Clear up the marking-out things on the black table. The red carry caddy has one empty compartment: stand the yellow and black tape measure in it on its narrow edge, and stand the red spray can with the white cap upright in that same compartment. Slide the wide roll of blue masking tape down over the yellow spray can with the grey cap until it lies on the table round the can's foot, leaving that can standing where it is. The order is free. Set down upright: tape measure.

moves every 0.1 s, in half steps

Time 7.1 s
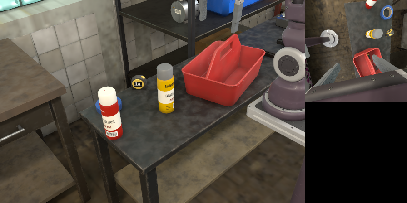C536 R546599481500599514430490570110e571510419

R500500500500500500474
R490510509499504502500
R475528523493512506500
R457542537490520509500
R443548546487526513500
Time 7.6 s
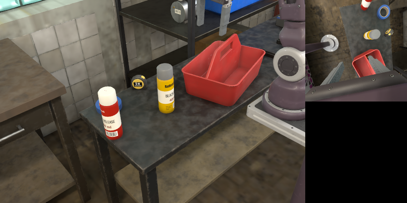C536 R539605486497600509438491578084e566512426

R433548555485530516500
R428546560486530518500
R423548564488532519500
R421548566491532521500
R422548568491532521500
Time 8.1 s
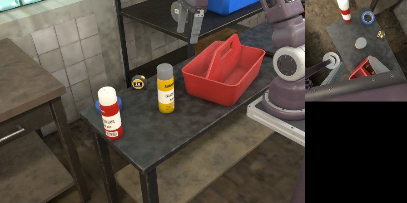C536 R520617502483599499463494593084e553524448

R422548570491532523500
R425552572493532522500
R429556573495532522500
R431560574495532522500
R436564575495534524500
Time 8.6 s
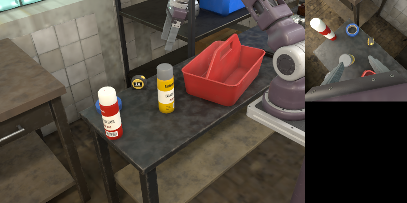C536 R502632520466594499491497600084e546542466

R440570574498534525500
R445574571502532524500
R448578566501532522500
R451582561503534522500
R451590553504534524500
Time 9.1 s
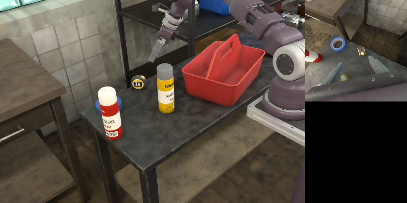C536 R488652537450586511520499598084e543565478

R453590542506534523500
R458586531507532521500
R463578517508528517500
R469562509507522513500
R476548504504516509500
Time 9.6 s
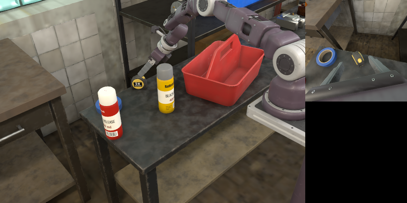C536 R479672543442577527543500590084e540581482

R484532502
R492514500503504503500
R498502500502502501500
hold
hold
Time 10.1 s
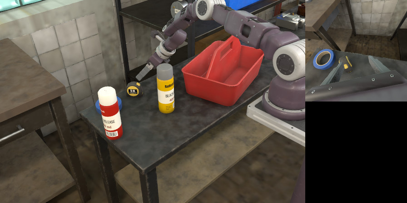C536 R477675543442575530545500589084e539585482

hold
hold
hold
R490498492500490498482
R479496480497478497500
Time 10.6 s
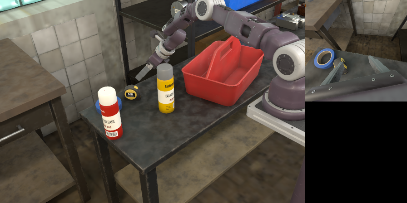C536 R476675542441576527541500591084e539585482

R470490468497468495500
R465486459499464494500
R465488455499464496500
R469498458500470498500
R476512467500476500500
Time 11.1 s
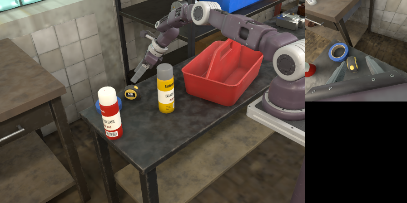C536 R468673532439579509514500599066e536588480

R480520476500484500500
R488516486500492500500
hold
hold
hold
R495514495500496500500
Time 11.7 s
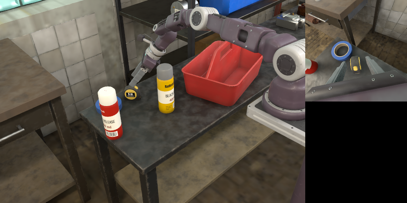C536 R466675529438579505508500600066e534592479

R489528490500494500500
R487534491
R489532496500498500500
R491530498
R494526499
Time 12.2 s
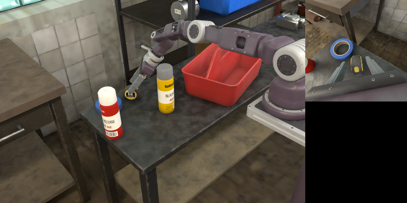C536 R464683527439579503505500600066e532603477

R496518501
R496514501
hold
R498504500
hold
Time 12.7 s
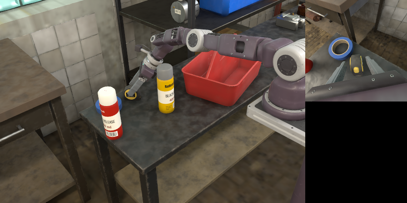C536 R463686528438579503505500600066e531609476

R500500500500500500460
R500500500500500500460
R500500500500500500460
R500500500
R500500500500500500460
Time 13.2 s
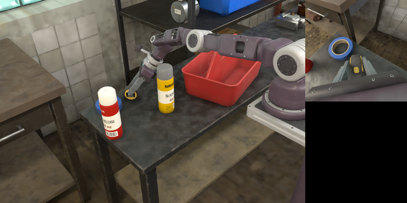C536 R463686527438579503505500600034e531609475

R500500500500500500466
hold
hold
hold
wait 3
R500470502500502500500
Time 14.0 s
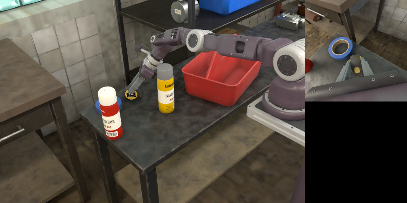C536 R463686527438579503505500600032e531609476

R505438505500504500500
R515406513500510500500
R529394518500516498500e514374507
R544392522498524499500
R559400525500530500500
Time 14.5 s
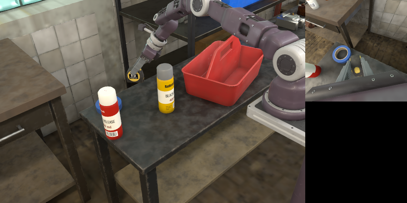C536 R470662532440579512520500598032e535580478

R577410521500536500500
R586420516498538499500
R595428510498540499500
R600434507500540500500
R603440500500540500500
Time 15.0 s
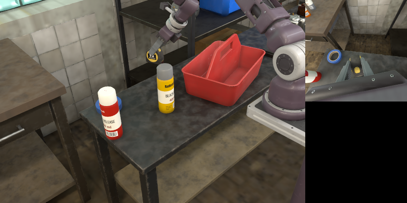C536 R494643534448579533552499585032e546551473

R606444497498538500500
R608450497498538499500
R613456498498538499500
R613460500500538500500
R617464499500538500500
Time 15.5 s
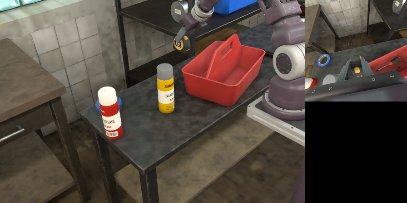C536 R522631533462579548578500562032e558534464

R617468499500536500500
R619472500500536500500
R617478501498536500500
R620482504500538500500
R623488508500540500500
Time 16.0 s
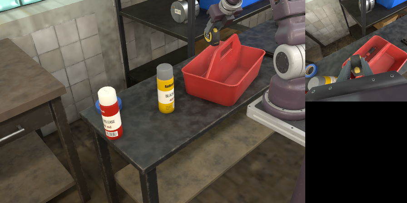C536 R553625533479579558594500534032e568526457

R622498510500540500500
R614512514500540498500
R602528521500540498500
R575556531500538500500
R550580537502534500500e523558571
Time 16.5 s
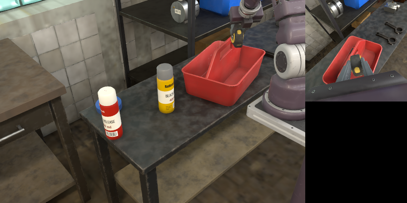C536 R578634539500579561600500500032e573529462

R524590531502524500500
R505582521500514500500
R497566513500506502500
R494552508
R495526505
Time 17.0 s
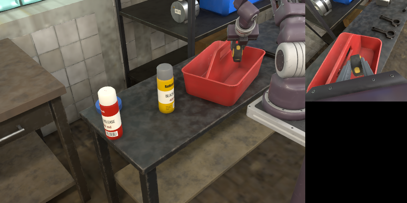C536 R579652543506579561600500490032e580543476

R497508503500500500500
hold
hold
R501520498
R503542497
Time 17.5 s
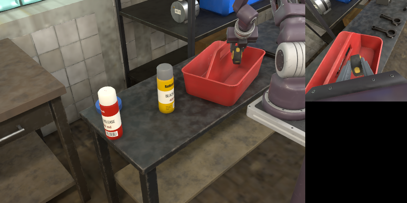C536 R580655543506579561600500490032e581545477

R501562498
R501574498
R500580498
R500580498
R500572500e519568526
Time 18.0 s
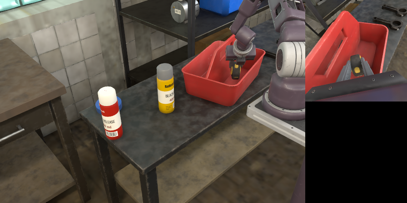C536 R580674543506579561600500490032e586561486

R500562500e517560521
R500548498
R500534498
R501524498
R500518500
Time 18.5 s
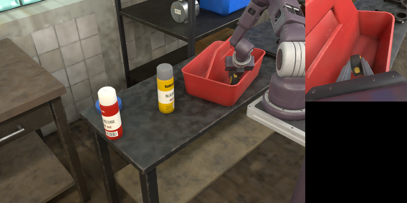C536 R580685543506579561600500490032e589573489

hold
hold
R500502498
hold
R500498500
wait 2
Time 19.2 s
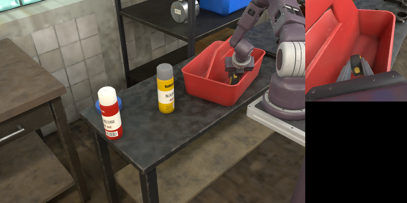C536 R580685543506579561600500490032e589574490

hold
R500500500500500500513
hold
hold
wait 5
R498474492500498500500
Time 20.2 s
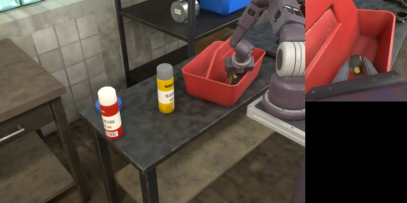C536 R580685543506579561600500490045e589574490

R497446480500494500500
R493424461500486500500
R486420440498476500500
R472424425498468500500e533418457
R460432417498464500540e521426458
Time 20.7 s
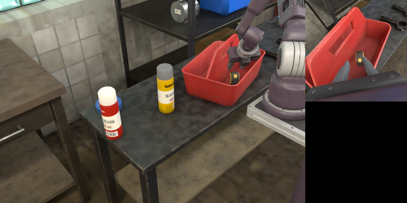C536 R575666529495579561600500509045e594555482

R446442418498462499540e503436462
R431450420498460499540e490444465
R418460423496460501540
R408468425496460501537
R401474431498460500500
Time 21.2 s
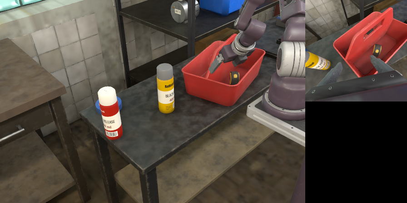C536 R556655509475581554591500542096e590542474

R396478434498460500500
R394482435498460500500
R397486438500462500500e447488492
R395490439500462500500e447494494
R395492439498464500500
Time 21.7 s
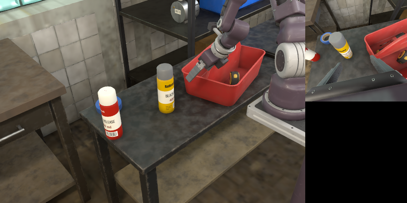C536 R529651493460581543572499570096e575538471

R393494439499464502500
R393496439500462502500
R393498439500462502500
R393498441500462502500
R392500446499464504500
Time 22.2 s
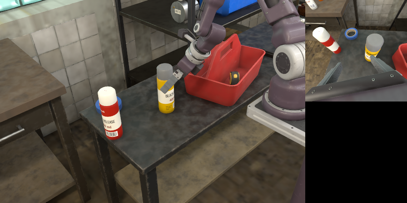C536 R502650478448581528546499589096e557538467

R390502446499462504500
R392504454501464504500e446518488
R390506461501464504500e444522489
R401510472501470504500e448524490
R413514482500478502500e451526491
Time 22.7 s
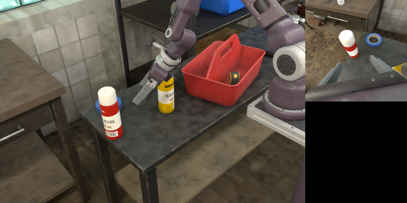C536 R475652468440579512518500598096e542542463

R435514493500488502500e459526493
R451516499499494502500
R474510502
R490504502
hold
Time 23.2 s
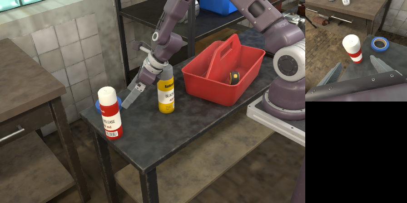C536 R467654467439579508514500599096e535547462

hold
R482512500
R462524503
R446530505
R440532506
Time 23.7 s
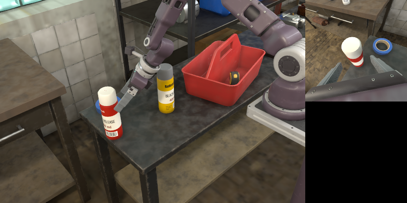C536 R458659468439579508514500599096e529551461

R442532506502500500500
R444532507
R454524507
R465520506
R472514505
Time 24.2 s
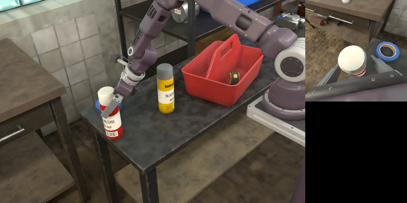C536 R446666470439579508514500599096e518560456

R480510503
R490504502
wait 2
R500500500500500500460
R500500500500500500460
R500500500500500500460
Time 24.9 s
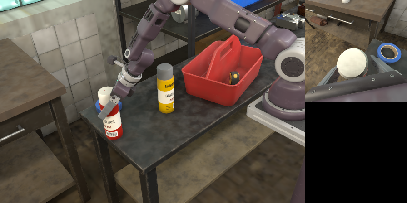C536 R444667470439579509514500599096e516562454

hold
hold
R500500500500500500460
R500500500500500500490
R500500500500500500490
R500500500500500500490
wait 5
R514474505500504500500
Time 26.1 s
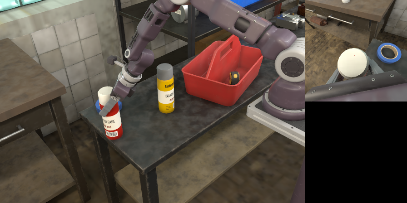C536 R444667470439579509514500599065e516562454

R531448509500510500500
R558432517500518500500
R581434522500526500500
R599442526500530500500
R607450528498532500500
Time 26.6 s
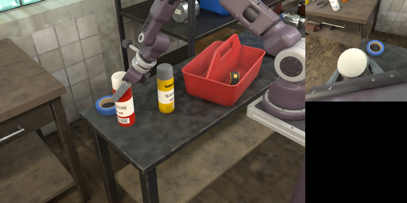C536 R461653474441579520531499595065e527545454

R610458529498534500500
R614462530500536500500
R612464531500534498500e564456501
R613464535500534498500
R614464537500534500500
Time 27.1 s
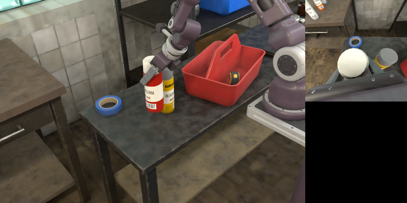C536 R489643481450579535557500582065e545533455

R612464539500534500500
R610462539500534500500
R611462541500534498500
R611462543502532500500
R610460546502532500500
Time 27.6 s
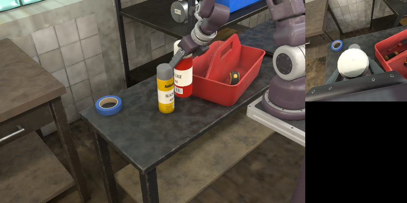C536 R517634491461579547578501562065e560523450

R611460550502532500500
R609462552502532500500
R608468556502530500500
R607472559500530500500
R604482564500528500500
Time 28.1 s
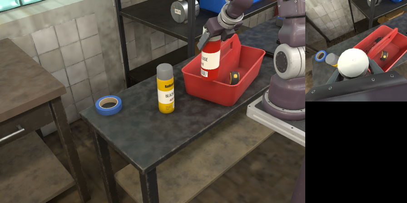C536 R545626505475579556592501540065e572517443

R598494567502526500500
R583512564501522498500
R565526556501516498500e531526550
R540536540502508500500e531530552
R522534524502504500500e525528543
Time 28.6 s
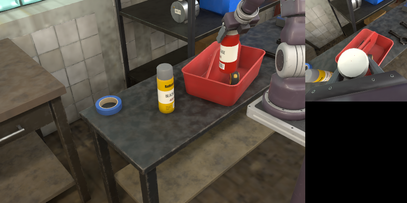C536 R564630519485579559597500525065e580522453

R508522508500502500500e510516524
hold
R500498500
hold
R500502500
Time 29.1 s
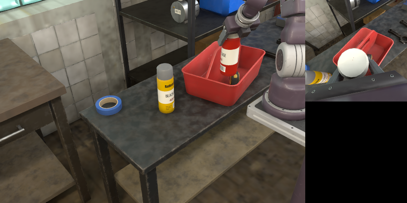C536 R565633521485579559597500524065e581524456

R501518504
R501540506
R501560506
R500572502
R500578498
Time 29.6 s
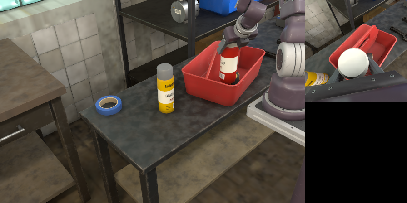C536 R565644522485579560597500524065e585533467

R499578496
R501572496
R501562498
R501548498
R501536498
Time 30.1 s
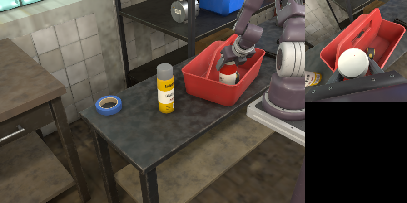C536 R565662522485579560597500524065e587549479

R501524498
R500516498
R500508500
hold
hold
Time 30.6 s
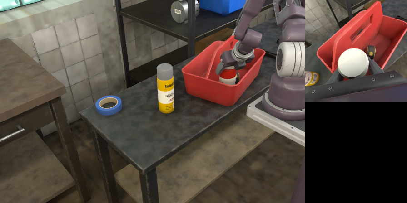C536 R565666522485579560597500524065e588553482

R500498500
hold
hold
hold
R500500500500500500510
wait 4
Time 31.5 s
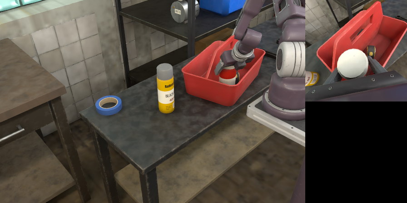C536 R565666522485579560597500524075e587553482

hold
R499474506500496500500
R497444513500492500500
R489418521502486500500
R475406526502482500500
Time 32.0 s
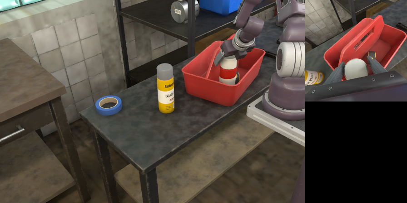C536 R563654525481579559595500531075e587543476

R459402528500478502500
R444406524500476502535
R425422514502474500500
R406440504502472500500
R391464493500474502500
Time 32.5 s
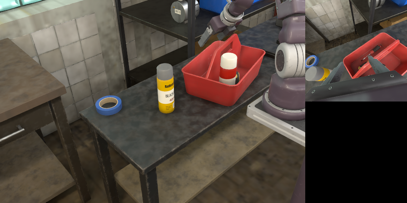C536 R545633528469578554586500551094e578529462

R385482484500476502500
R385498476500478502500
R386508472502478501500
R390514469502480501500
R390518469500480502500
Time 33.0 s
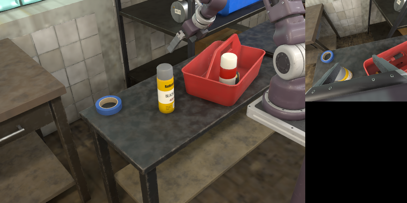C536 R516634522459578547575499566110e562530461

R392524468500482502500
R393528466500482500500
R393532464500484500500
R395534465500484502500
R397536467500484502500
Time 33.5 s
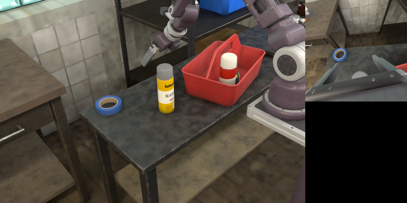C536 R488642513452578541564500577110e543538460

R399538466500484500500
R401544466500484500500
R406550467500486500500
R411564470498488500500
R420576476498492500500
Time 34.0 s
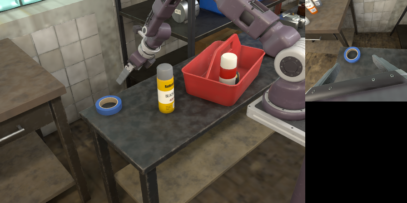C536 R463656505448579533554500584110e525552457

R439588484
R455594492500502500500
R469592499500506500500
R479578505500508500500
R483564508
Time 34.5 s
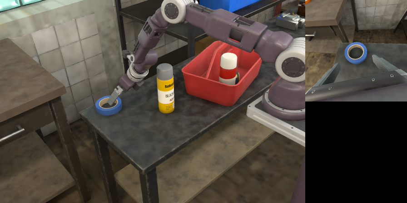C536 R453678504449579534556500583110e512573454

R486548512502504500500
R494524510
R499510504500502502500
hold
hold
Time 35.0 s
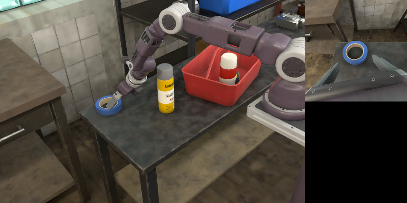C536 R452683505449579535557500582110e510581454

R490516509
R479532513
R471542517
R471542517
R477536516
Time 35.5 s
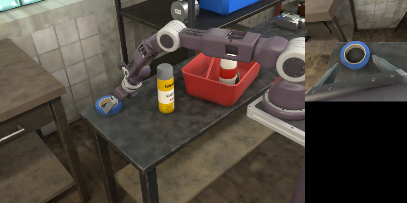C536 R446691509450579535557500582110e508593452

R480528513
R486522510
R489516507
R493508504
hold
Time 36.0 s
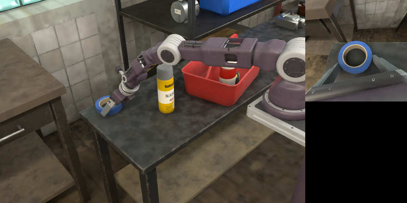C536 R443695510450579535558500582110e507603451

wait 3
R500500500500500500460
R500500500500500500460
R500500500500500500460
hold
R502500501502500500490
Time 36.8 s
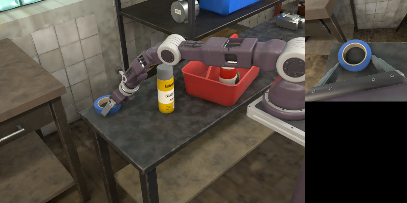C536 R443696510449579535557501582101e507603451

R500500502502500500490
R500500502500500498490
hold
hold
hold
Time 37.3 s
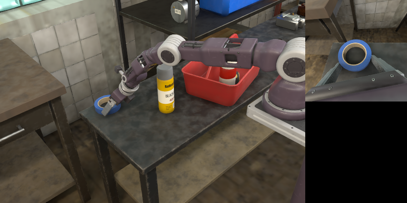C536 R443695511450579535557500582101e507603451

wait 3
R504474499
R510444498500502500500
R522418499500504500500
R536408497500504500500
R548402495500506500500
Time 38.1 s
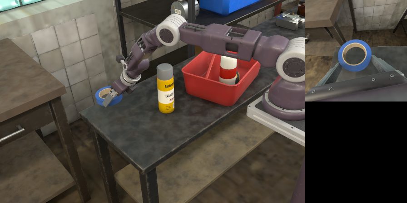C536 R447681510450579536559500581101e508585452

R554402493500506500500
R558406494500508498500
R560406494500508498500
R562408493500508500500
R566410492500508500500
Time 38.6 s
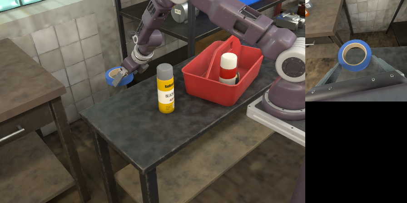C536 R462657508452578540564500577101e517556451

R570416493500508498500
R576422490500510498500
R584428490500510500500
R590438489498510500500
R595454485498510499500
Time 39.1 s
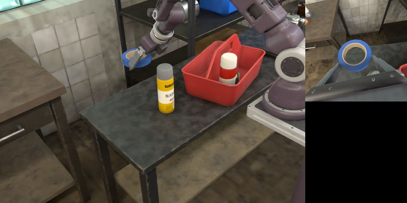C536 R482638505455578543570500572101e532535447

R599472483500510498500e573450503
R587498485500508500500e564472520
R573518489500506500500e551490531
R549530490500504498500e531506534
R531532493500504498500e516514531
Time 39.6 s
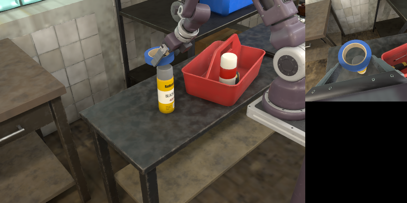C536 R502637502458578546574500567101e547529452

R516522496e505510519
Re502504508
hold
hold
R507504496501500504500
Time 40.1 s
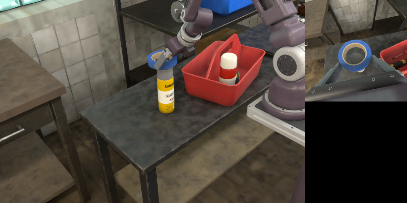C536 R504640501459579546575500566101e547530454

R513508493501500506500
R509516494
R503524495
R500538498
R500548500
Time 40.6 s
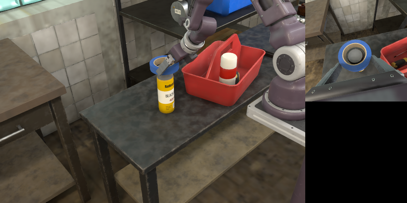C536 R506647500458578547575501566101e549535460

R500562500
R500572500
R502582500
R502588500
R501590498
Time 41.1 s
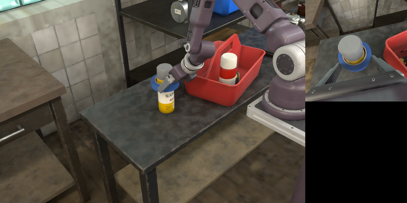C536 R506668500457577547575501566101e544553473

R501590498
R500590500
R502586500
R501574498
R501560498
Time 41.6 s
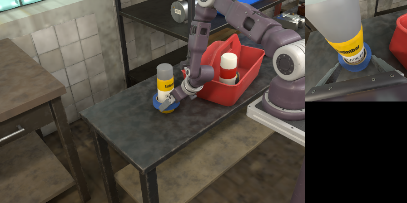C536 R506689500457578547575501566101e540575480

R500544500
R500532500
R502520500
R500510500
R500504500
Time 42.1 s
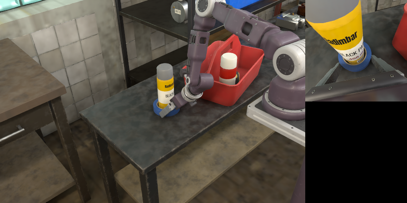C536 R506695500457578547575501566101e539583481

hold
hold
R500500500500500500510
hold
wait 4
R510478489
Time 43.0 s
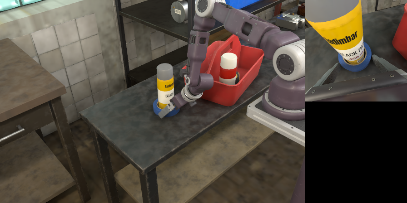C536 R506696500457578547575501566110e539583481

R520456479
R529436468e520444499
R536430461
R540432453
R543442455
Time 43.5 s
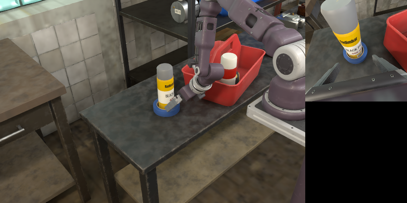C536 R513680492458578547575501566110e543570480

R537456458
R532468463
R520484479
R508494492
hold
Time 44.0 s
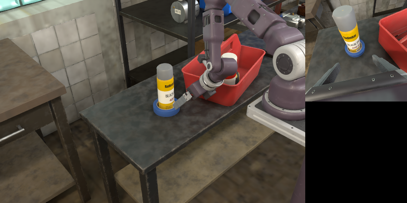C536 R520673484457578547575501566110e545566480

hold
hold
hold
hold
hold
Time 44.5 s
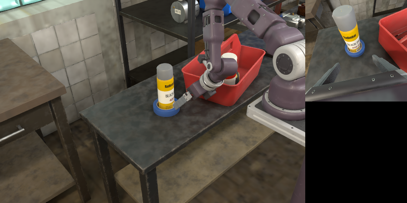C536 R520673484457578547575501566110e545566480

hold
hold
hold
hold
hold
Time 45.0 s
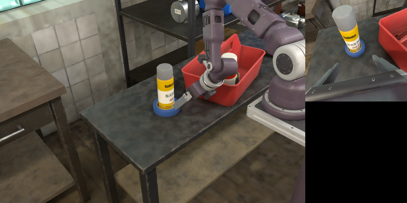C536 R520673484457578547575501566110e545566480

done
